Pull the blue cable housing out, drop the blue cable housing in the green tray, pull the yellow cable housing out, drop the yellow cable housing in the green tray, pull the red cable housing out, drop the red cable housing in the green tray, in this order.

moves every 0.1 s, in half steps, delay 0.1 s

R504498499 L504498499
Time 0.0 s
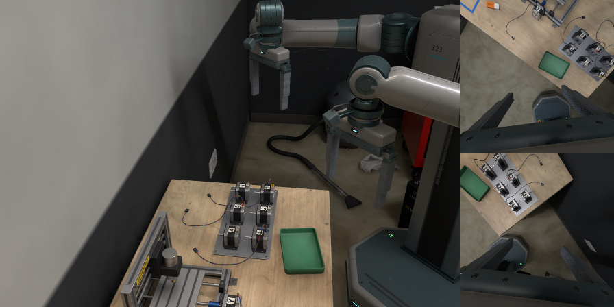C532 R526648555500600500442500582128e533616632 L565650440500600500442500581128e645599414

hold
R506498499500502498500
R511500495497504497500
R518502490496508493500
R526504486494514489500
R533506481493518485500e500504500
R540506477489522480500e501504506
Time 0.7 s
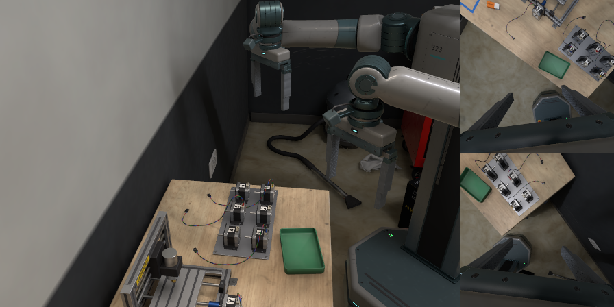C532 R528648554503600498445503584128e533617632 L565650440501600500442500581128e645599414

R547506473491528475500e502502508
R555504470489532470500e503506505
R562500464490538465500e501508506
R569498460489542459500e504510507
R575494459492546455500e503514505
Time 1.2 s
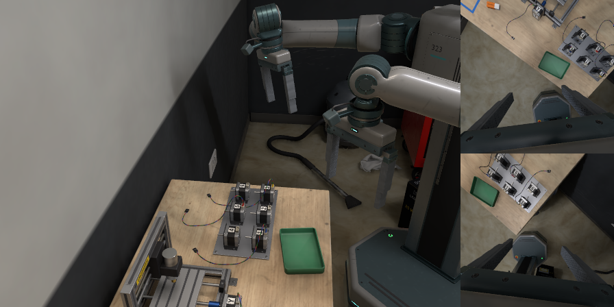C532 R537650548519598490464517592128e533617633 L565650440500600500442500581128e645598414

R578482454493552448500e504510509
R583474451495554442500e505510511
R590460442494556434500e505508515
R592440433492558424500e509508523
R589422427492562416500e510502528
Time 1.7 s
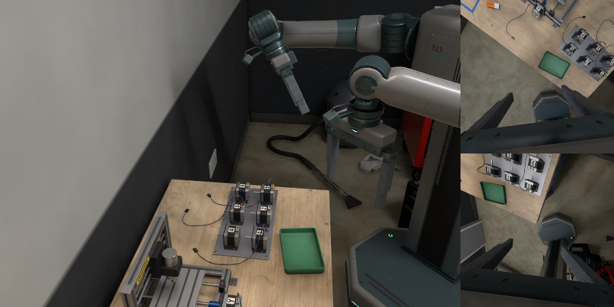C532 R552647539545585474506527596128e534619636 L565650440501600500442500581128e645599414

R577404424494566409500e513506530
R559392424499568402500e513506532
R534380423504570395500e516508535
R506378425508572388500e516502533
R476378427513572382500e516502533
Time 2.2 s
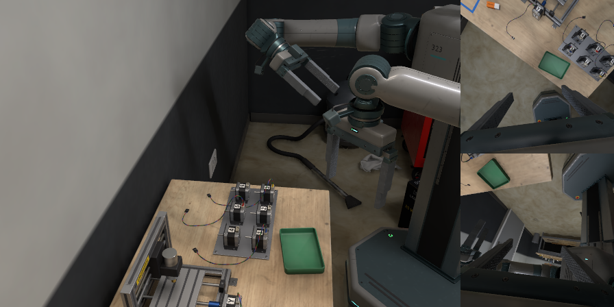C532 R567629524569548446559508581128e537619642 L565650440501600500442500581128e645599414

R444384432516572376500e518504537
R413396437519570371500e518508537
R387414441520568369500e514504528
R365438444522564366500e511506520
R352460432522560366500e499510496
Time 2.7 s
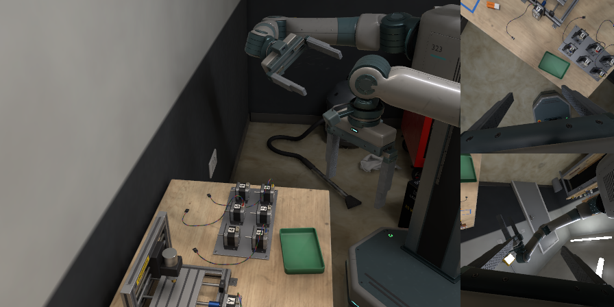C532 R556608511555502416568441544128e540619649 L565650440501600500442500581128e645599414

R347484411520554369500e484516465
R353514391521548371500e469516433
R364544382523542372500
R376574384526540376500
R394600392529538381500
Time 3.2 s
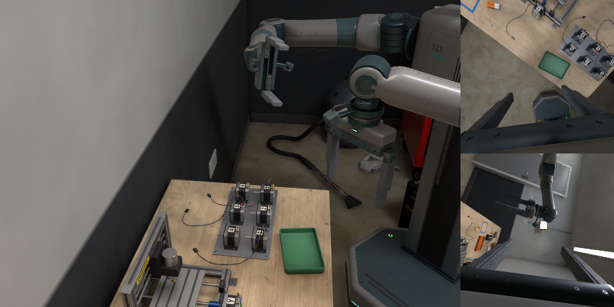C532 R527605494513485402502401516128e537621643 L565650440501600500442500581128e645599414

R415620402532538386500
R436636414536536392500
R459646425539534399500e478508409
R479650439541532407500e481504414
R500652451540530413500e484504419
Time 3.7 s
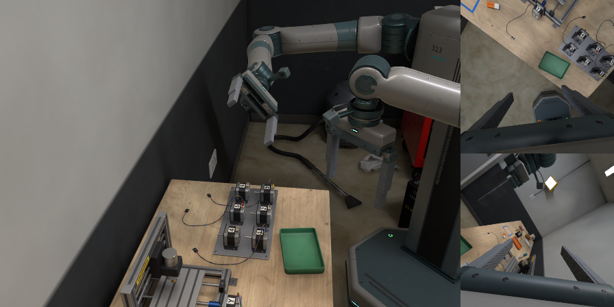C532 R508631473483512402428431504128e531623622 L565650440501600500442500581128e645599414

R513644464540528422500e487502423
R525632476540526430500e490502426 L502498502
R534620486538524439500e492498434
R540608493535522445500
R541594499533520454500
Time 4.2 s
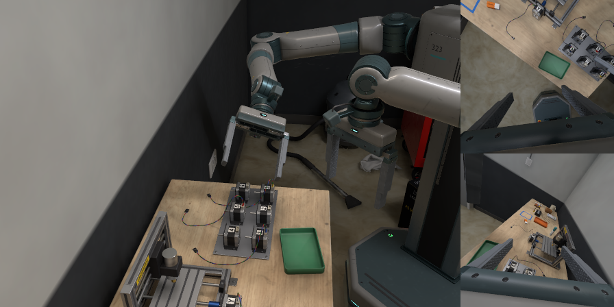C532 R510656467481544412405471506128e529624612 L565650440500600500442500581128e645599414

R539578502530516461500
R536562504526514468500
R534548505521510475500
R526536505517508482500
R519522504510504488500
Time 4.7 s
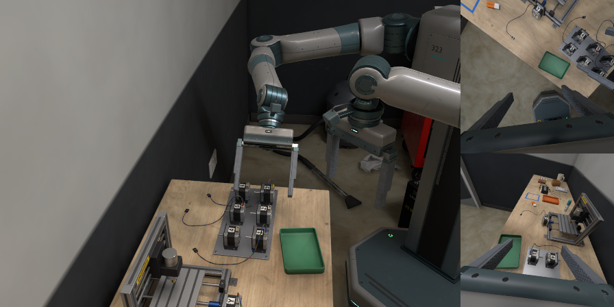C532 R517672467486564425401496514128e529624603 L565650440501600500442500581128e645599414

hold
hold
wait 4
R504496501
hold
hold
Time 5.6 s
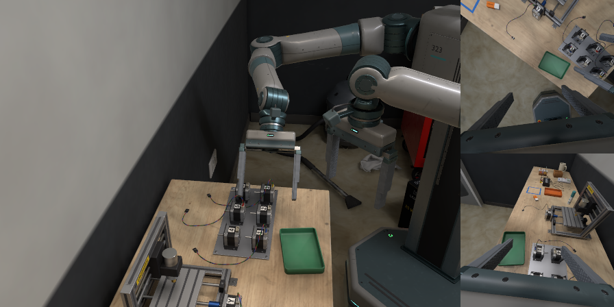C532 R519675467488568428401500516128e529624602 L565650440501600500442500581128e645599414

hold
R501506487500500500462
R498518472502500502460
R496536452502502502460
R495552442502502502460e506524435
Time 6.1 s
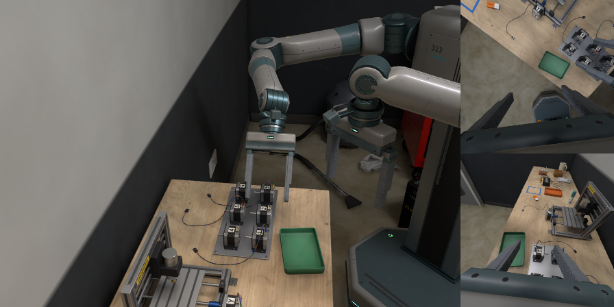C532 R519677465488568428401500516074e529625600 L565650440501600500442500581128e645599414

R498566451500502500460
R499570469500500500468
R501564487
R502550498498500502497
R502536502
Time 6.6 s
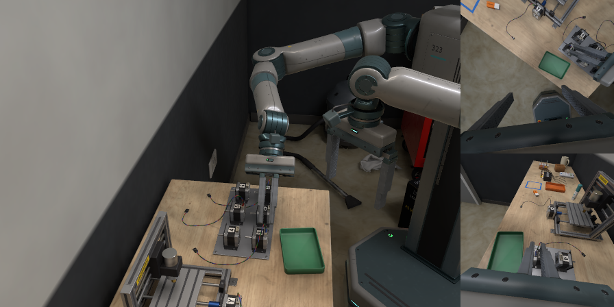C532 R518689458488569428401500516012e530631591 L565650440501600500442500581128e645599414

R502524502
R502512500
hold
hold
hold
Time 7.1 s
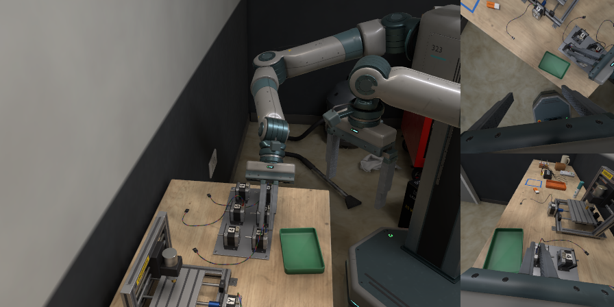C532 R518694458487568428401499517013e531634591 L565650440500600500442500581128e645599414

hold
R502498502500500500496
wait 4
R500498502
R500502500
R500508500
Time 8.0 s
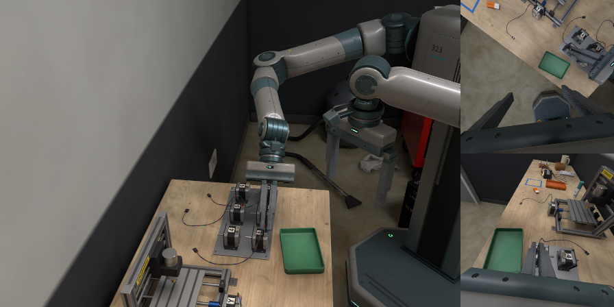C532 R518694458487568428401499517007e531634591 L565650440500600500442500581128e645599414

R502510500
R502508502
hold
hold
hold
R502500502500500500493
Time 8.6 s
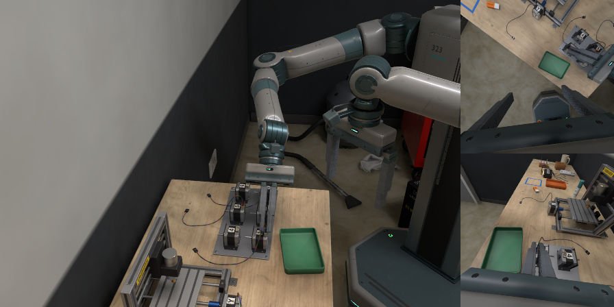C532 R518695458487568428401499516007e531635590 L565650440500600500442500581128e645599414

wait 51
R502498502
hold
R502496502
R502496502502500500515
R502496502502500500506
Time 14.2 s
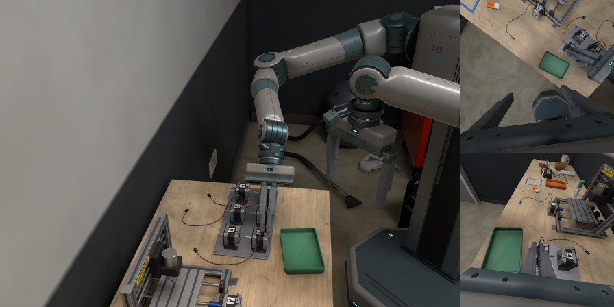C532 R518695458488568428401499516006e531635591 L565650440501600500442500581128e645599414

hold
R504498499500500500500
R504496499
R504492499
R502486502
R502486502
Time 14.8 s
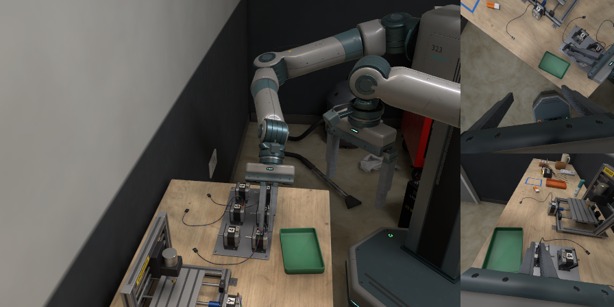C532 R518695457488569428401500517012e531635590 L565650440501600500442500581128e645599414

hold
hold
hold
hold
R502498502500500500496
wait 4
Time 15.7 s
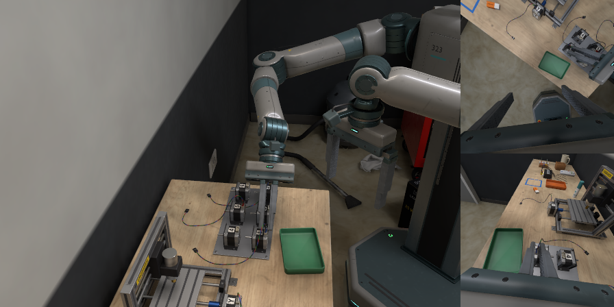C532 R518694458488569428401500517012e531634590 L565650440500600500442500581128e645599414

hold
R502502500
R502508500
R502510500
hold
hold
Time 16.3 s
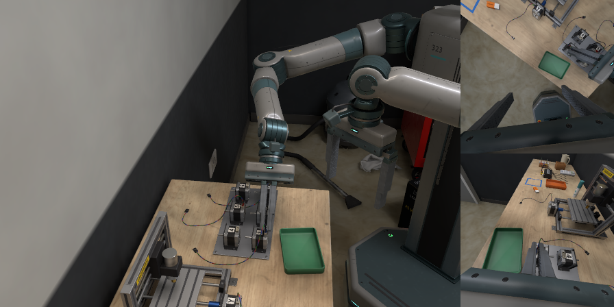C532 R518694458488568428401500517006e531635590 L565650440500600500442500581128e645599414

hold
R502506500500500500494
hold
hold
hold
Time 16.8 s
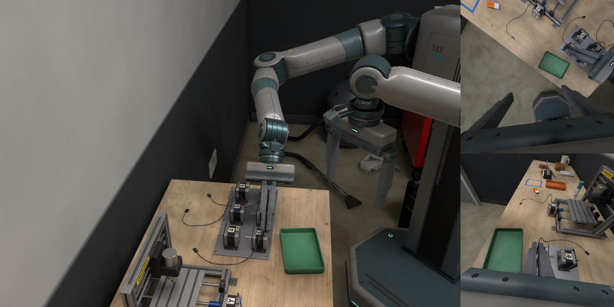C532 R518694458488568428401500516004e531635591 L566650440500600500442500581128e645599414

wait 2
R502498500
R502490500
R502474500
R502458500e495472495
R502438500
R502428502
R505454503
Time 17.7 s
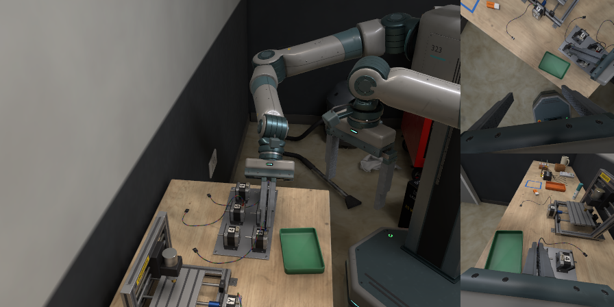C532 R517689457488568428401500517004e530632591 L565650440501600500442500581128e645599413

R502474502 L502500500
hold
hold
hold
hold
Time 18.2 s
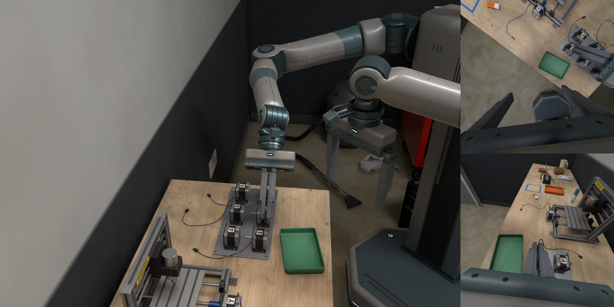C532 R518684457488568428401500517004e530628591 L565650440501600500442500581128e645599414

hold
hold
hold
R524492489
R551490472
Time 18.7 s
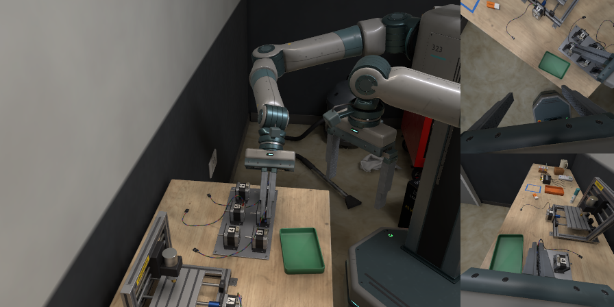C532 R518684457488568428401500517004e530628591 L565650440500600500442500581128e645599413

R586502453
R610522439
R617548436e523550419
R611568439e528560422
R583578457
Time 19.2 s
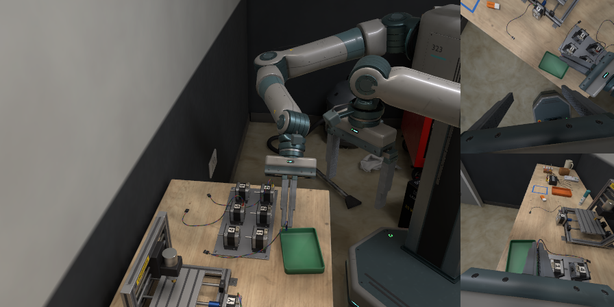C532 R533686449488569428401500516004e532633582 L566650440501600500442500581128e645599414

R552580474
R525570491
R510556498
R504536501
hold
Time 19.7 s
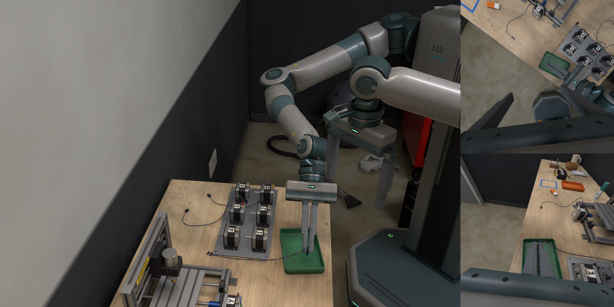C532 R543702443488568428401500516004e536645575 L565650440500600500442500581128e645599414

hold
hold
hold
hold
R502498502500500500518
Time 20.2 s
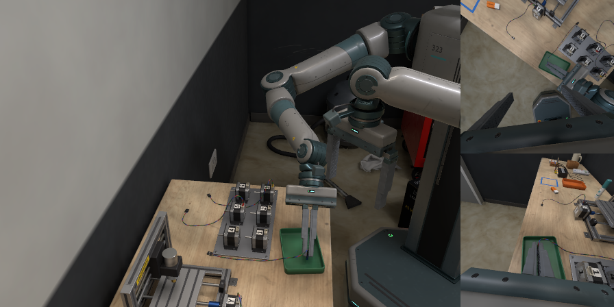C532 R543703443488568428401500517004e537645575 L566650440500600500442500581128e645599414

hold
hold
hold
hold
hold
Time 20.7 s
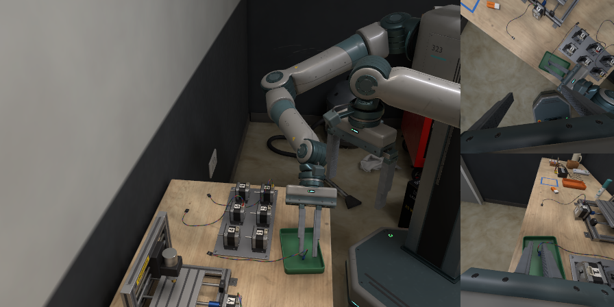C532 R543703443488568428401500517022e537645575 L566650440500600500442500581128e645599414

hold
R504490520
R508480537
R510452557
R513426569500500500504
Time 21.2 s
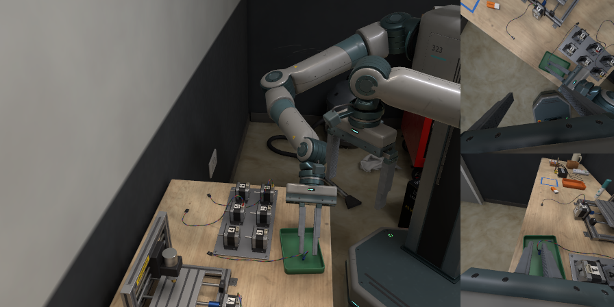C532 R544703445488568428401500517022e536645577 L565650440500600500442500581128e645599414

R509400578e471438566
R503392587
R486408603
R469436621502500500504
R454466635
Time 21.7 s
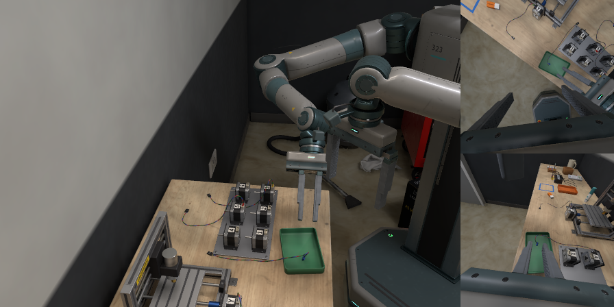C532 R544686460487568428401500517026e531635591 L566650440500600500442500581128e645599414

R447482641500498500500e501464645
R445492643
R445496643500498500504 L502498502
R446500639
R449506630500500500494
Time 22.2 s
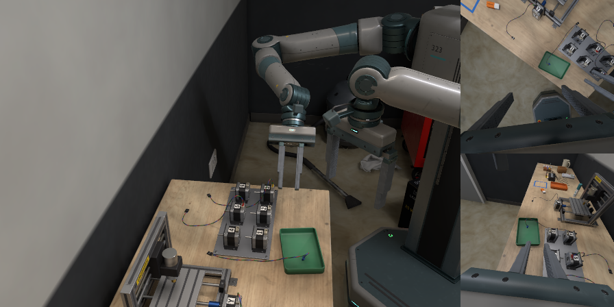C532 R534681487488568428401499516034e531628620 L565650440501600500442500581128e645599414

R461528601
R474548567500500500493
R487558536e511512522
R495556515502500500492e504518501
R501542504e500516492
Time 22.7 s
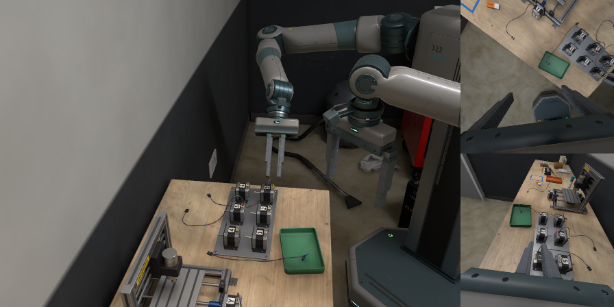C532 R526689507488568428401500516012e537627639 L565650440501600500442500581128e645599414

R502530502e500516490
Re499508494
hold
hold
R504498499
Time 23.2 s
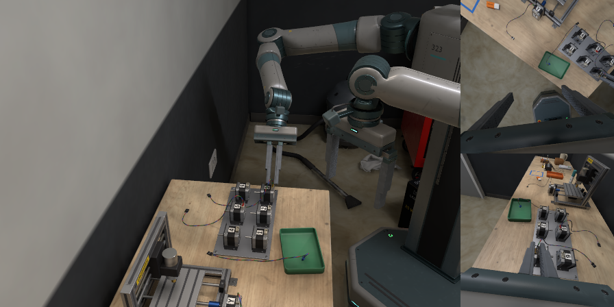C532 R526694507488569428401500516013e537629639 L565650440501600500442500581128e645599414

hold
hold
hold
R502498500500500500496
hold
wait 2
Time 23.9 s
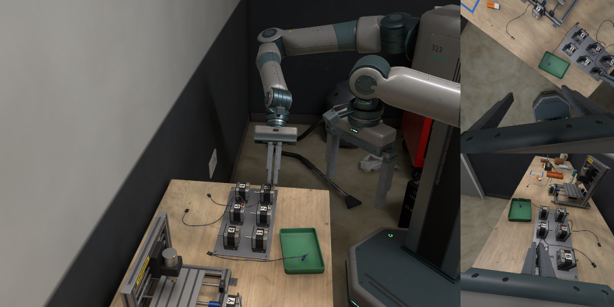C532 R526694507488569428401500516007e537629639 L565650440501600500442500581128e645599414

R504498499
hold
R506500499
R506504499
R504510499
hold
R502508500500500500493
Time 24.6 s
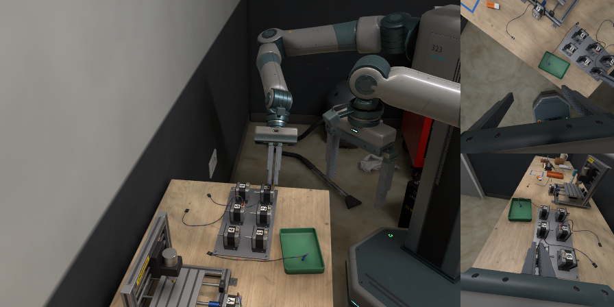C532 R526694507488568428401500516007e537630639 L565650440501600500442500581128e645599414

hold
hold
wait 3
R504500499
R504490499
R504476499
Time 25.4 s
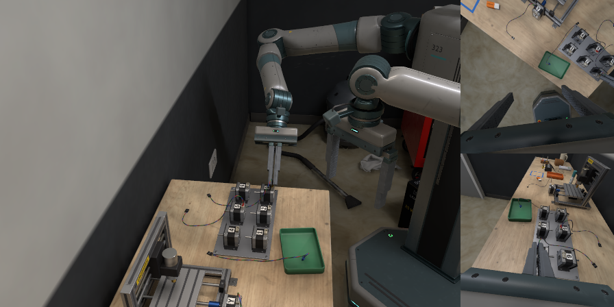C532 R526694507488568428401500516004e537630639 L565650440501600500442500581128e645599414

R504460499
R504438499
R504430499
R504452501
hold
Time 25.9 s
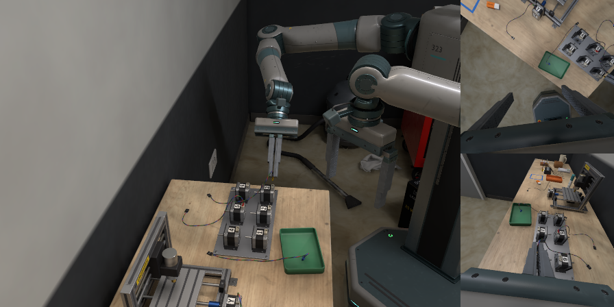C532 R526686507488569428401500516004e537627639 L566650440500600500442500581128e645599414

hold
hold
hold
hold
hold
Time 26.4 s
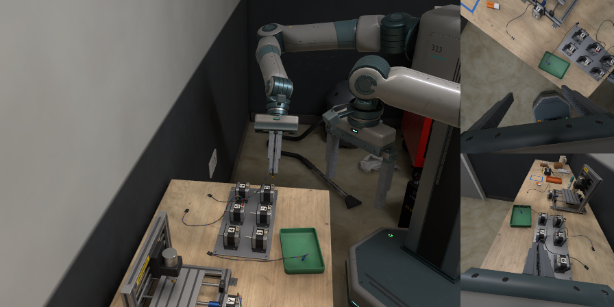C532 R526684507488569428401500516004e536625640 L565650440501600500442500581128e645599414

hold
hold
R506474482
R512448463
R523422427e472474426
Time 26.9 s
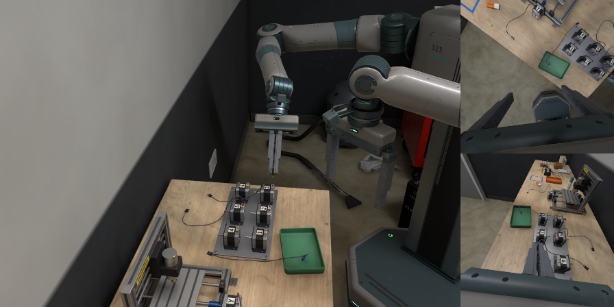C532 R526683506488568428401500516004e536625639 L565650440501600500442500581128e645599414

R531414399e465472395
R541436368e461480361
R545466351
R547498340
R549520340
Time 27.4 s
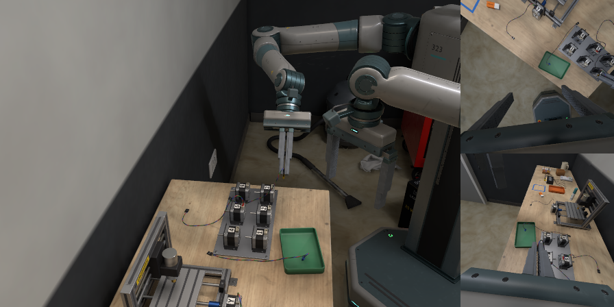C532 R533671483488569429401500516004e530621619 L565650440501600500442500581128e645599414

R548540344
R546560355e513552344
R536586384e520562377
R527606418e524572413
R516618451e525578447
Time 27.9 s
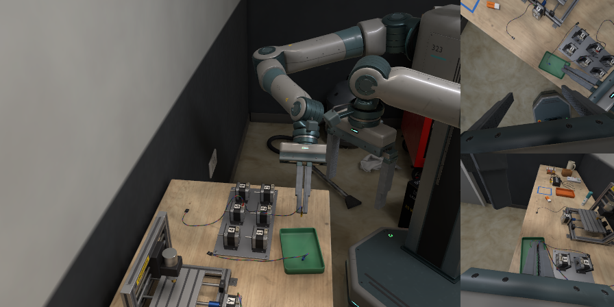C532 R541681455488569429401500516004e530629588 L566650440501600500442500581128e645599414

R511618475e524578470
R506600490
R503576497
R502544500
hold
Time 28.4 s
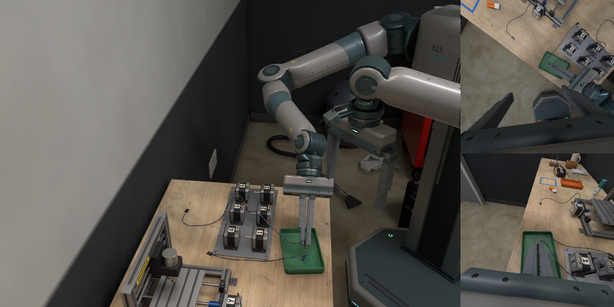C532 R543701450488569428401500516004e534642581 L565650440500600500442500581128e645599414

hold
hold
hold
hold
hold
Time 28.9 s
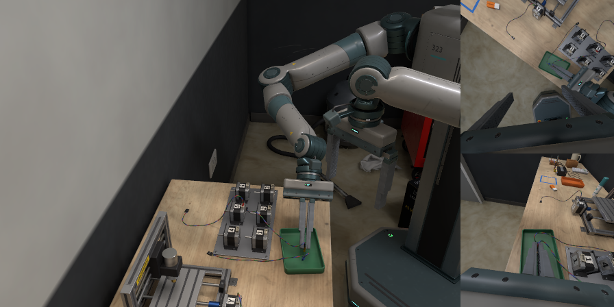C532 R542703450488569428401500516004e535644581 L566650440500600500442500581128e645599414

R500498502
hold
hold
hold
hold
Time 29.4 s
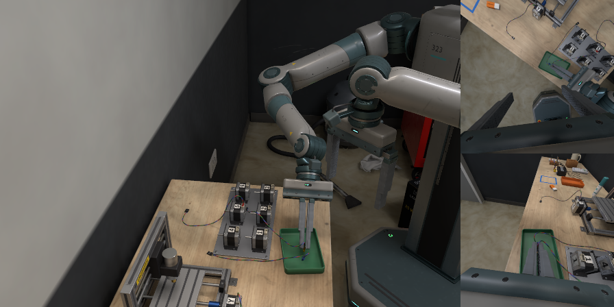C532 R542703450488569428401500516004e535644581 L565650440500600500442500581128e645599414

hold
hold
hold
hold
hold
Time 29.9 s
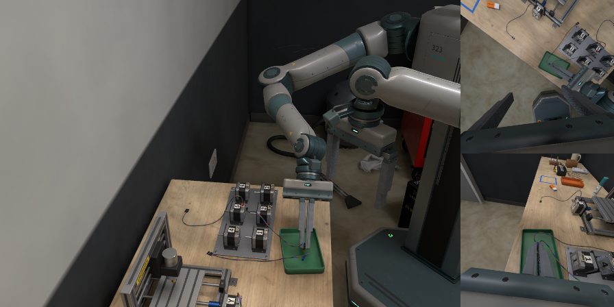C532 R542703450488569428401500516004e535644581 L565650440500600500442500581128e645599414

hold
hold
R502498502500500500518
hold
hold
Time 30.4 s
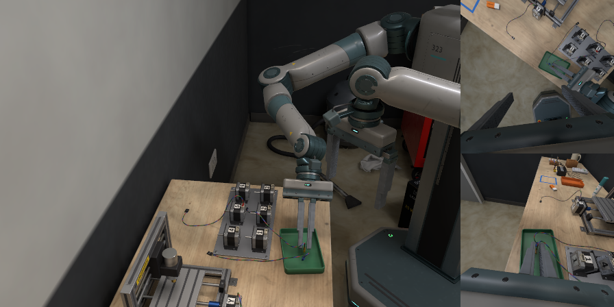C532 R542703450488569428401500516022e535644581 L565650440500600500442500581128e645599414

hold
hold
hold
hold
R504492518
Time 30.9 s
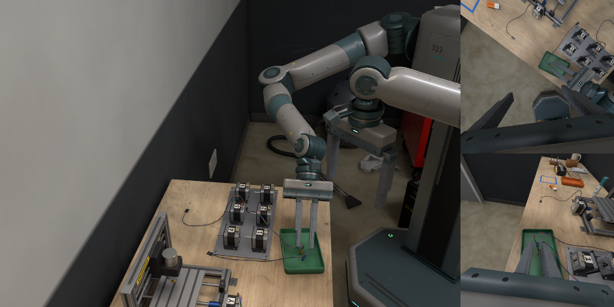C532 R542703450488569428401500516022e535644581 L566650440500600500442500581128e645599414

R506482536
R510456557
R513428567
R504402573e476438567
R492392575500500500500
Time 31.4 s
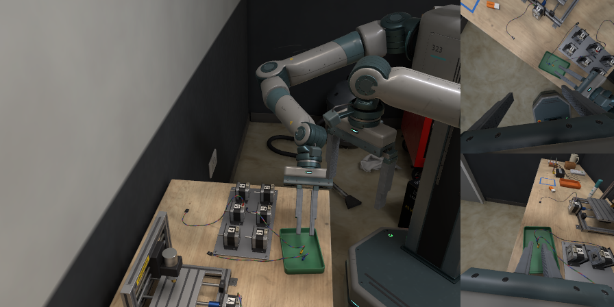C532 R543694459488568428401500517022e532640590 L565650440500600500442500581128e645599414

R460408580
R429436587
R401464591
R389482590e499456598
R382490589e503460589
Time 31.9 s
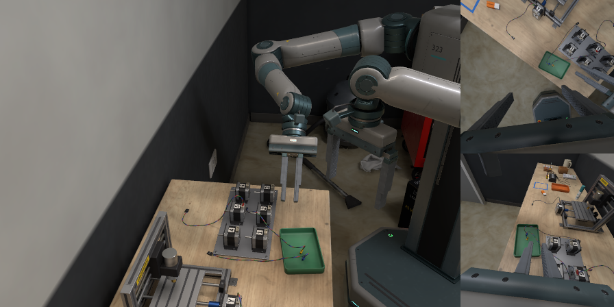C532 R532682474488569428401500517022e530630605 L565650440500600500442500581128e645599414

R380496588e505462581
R383500583
R393510574
R419530552
R449552528500502500497
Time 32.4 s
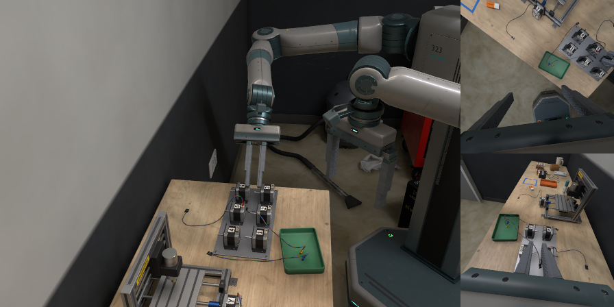C532 R509683491488568428401500516022e531623622 L565650440500600500442500581128e645599414

R474560502
R487552480
R495534466
R496520462500500502493
R497510468
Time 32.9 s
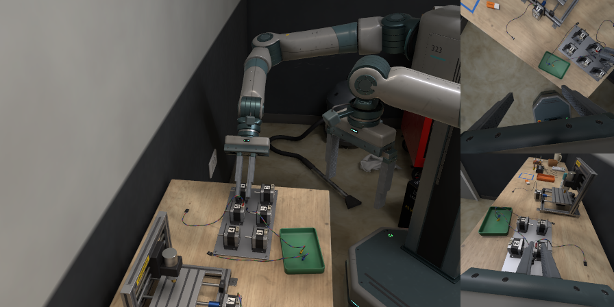C532 R503693490488569428401500517012e531628620 L565650440501600500442500581128e645599414

R499506478
hold
R503500493
R502498498
hold
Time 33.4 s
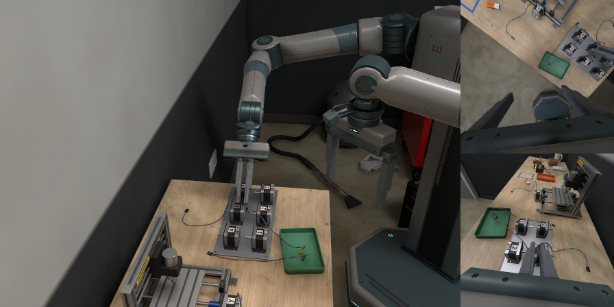C532 R503694486488569428401500517012e530629616 L565650440501600500442500581128e645599414

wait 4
R504496499
hold
hold
hold
R504498499500500500496
hold
hold
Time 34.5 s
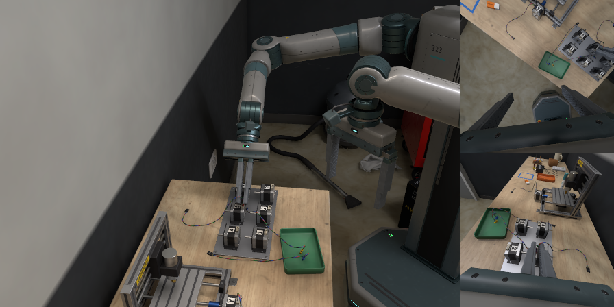C532 R503694485488569428401500516006e530629615 L565650440501600500442500581128e645599414

R502498502
hold
R504498499
hold
R505504497
R504508499
R504508499
hold
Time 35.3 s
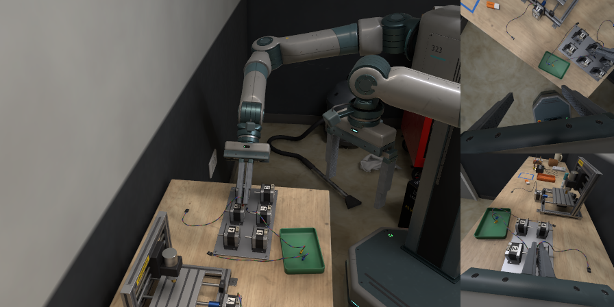C532 R503694485488568428401500517006e530629615 L565650440500600500442500581128e645599414

hold
hold
R504506499502500500494
hold
hold
hold
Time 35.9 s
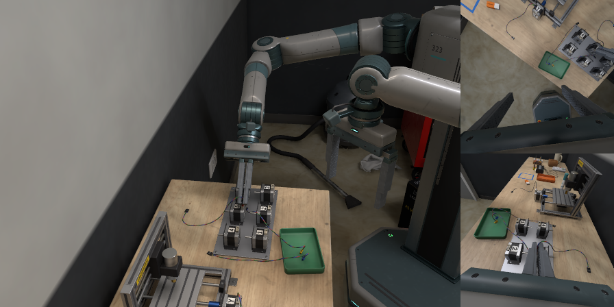C532 R503694485487568428401499517004e530630615 L565650440501600500442500581128e645599414

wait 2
R504500499
R504490499
R504476499e497482497
R504458499
R504438499498500500500
R504426499
R505452503
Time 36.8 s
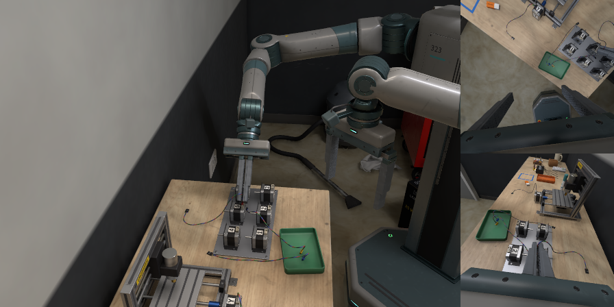C532 R503690485488569428401500517004e530626615 L565650440501600500442500581128e645599414

hold
hold
hold
hold
hold
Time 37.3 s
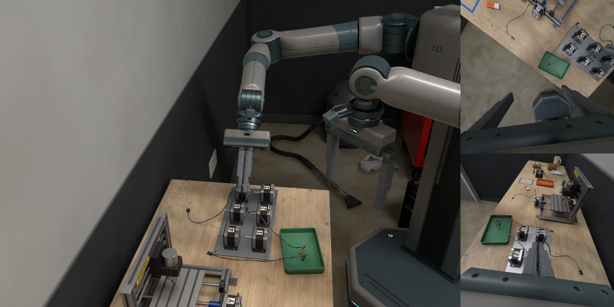C532 R503684485488569428401500517004e530624616 L565650440501600500442500581128e645599414

R519474492
R537454480
R569436458
R599436439
R623460424e492494428
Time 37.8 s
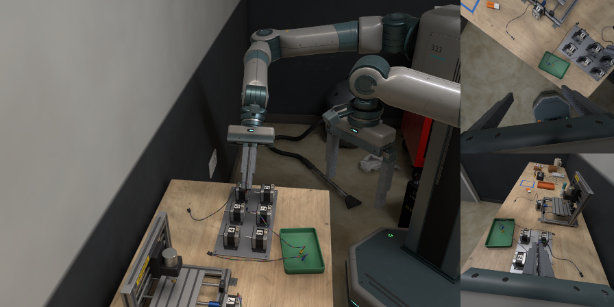C532 R508679483488568428401500517004e529622615 L565650440501600500442500581128e645599414

R635492417e495512411
R639528416e499534404
R634552421
R613576434
R585596451
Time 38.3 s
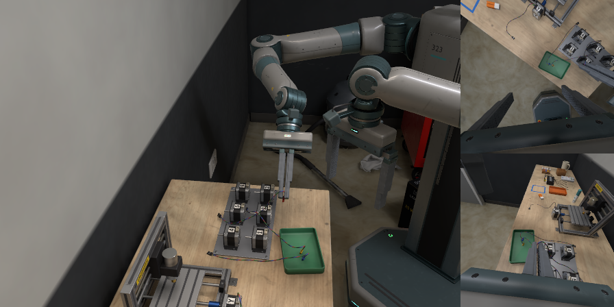C532 R532678467487569429401499517004e529624599 L565650440501600500442500581128e645599414

R555608470
R532608485e521578473
R517592494e517560486
R510570498
R504542501
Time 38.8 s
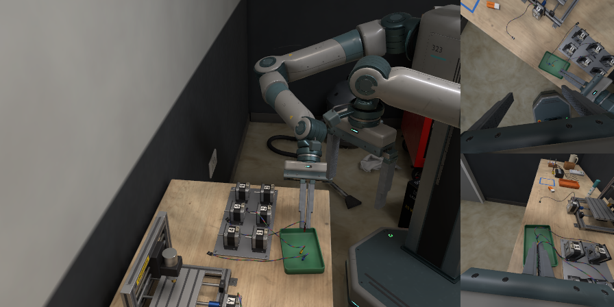C532 R544698460488569428401500517004e532640591 L565650440501600500442500581128e645599414

hold
R502506502
hold
hold
hold
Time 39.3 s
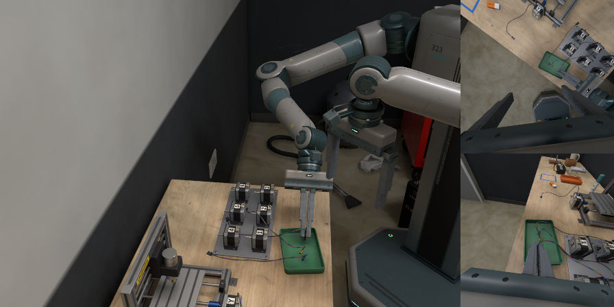C532 R544703460488568428401500517004e533643590 L566650440500600500442500581128e645599414

hold
hold
hold
hold
hold
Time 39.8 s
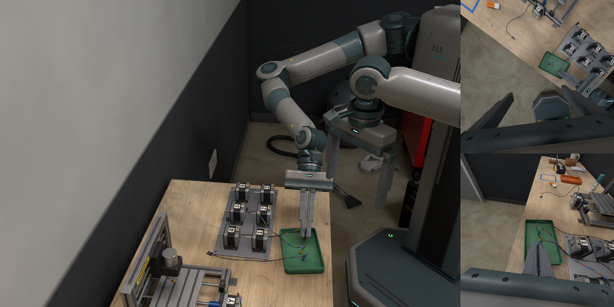C532 R544703460488569428401500517004e533643590 L565650440500600500442500581128e645599414

hold
hold
hold
R500498502500500500518
hold
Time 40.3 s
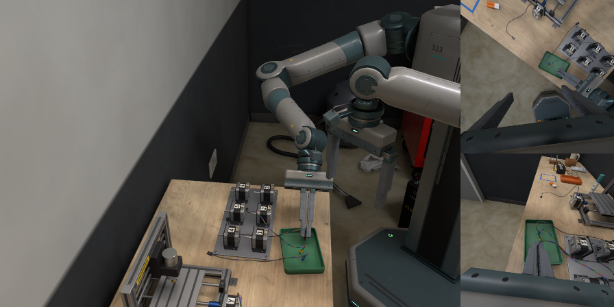C532 R544703460488569428401500517004e533643590 L565650440500600500442500581128e645599414

hold
hold
R502498502
R505492515
R507484533500500500503
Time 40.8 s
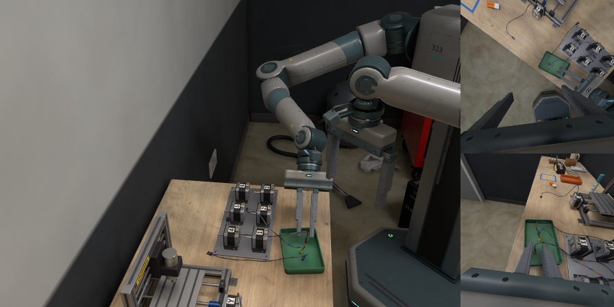C532 R544703460488569428401500517022e533643591 L565650440500600500442500581128e645599414

R512460553
R514434563500500500504
R514404564
R514388564500500500540e483428553
R513376559500500500540
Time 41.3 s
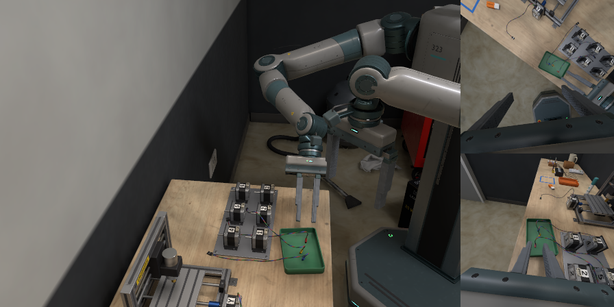C532 R546695469487568428401500517029e531639599 L565650440501600500442500581128e645599414

R512374555500500500540
R510390547500500500540
R510414535500500500531
R509446521
R505470511
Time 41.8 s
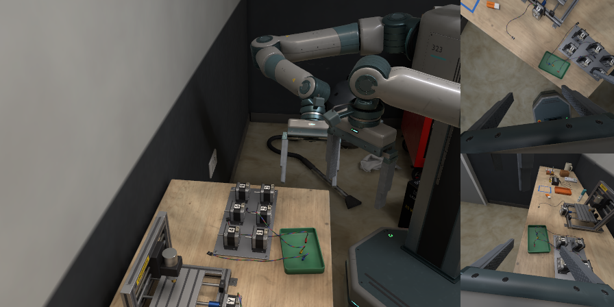C532 R548673480487568428402499517128e529625609 L565650440501600500442500581128e645599414

hold
hold
hold
hold
hold
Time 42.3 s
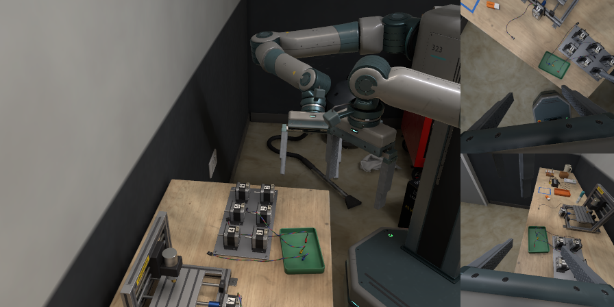C532 R548669481487568428402500517128e529623610 L565650440501600500442500581128e645599414

hold
hold
hold
hold
hold
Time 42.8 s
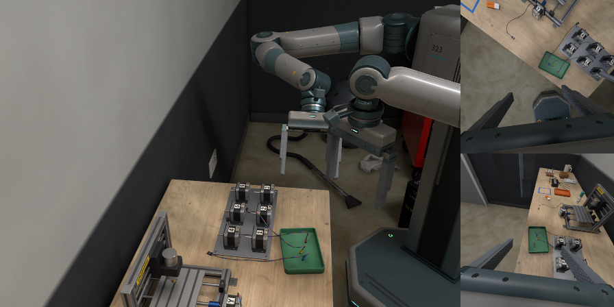C532 R548669481487568428402500517128e529623610 L565650440501600500442500581128e645599414

done
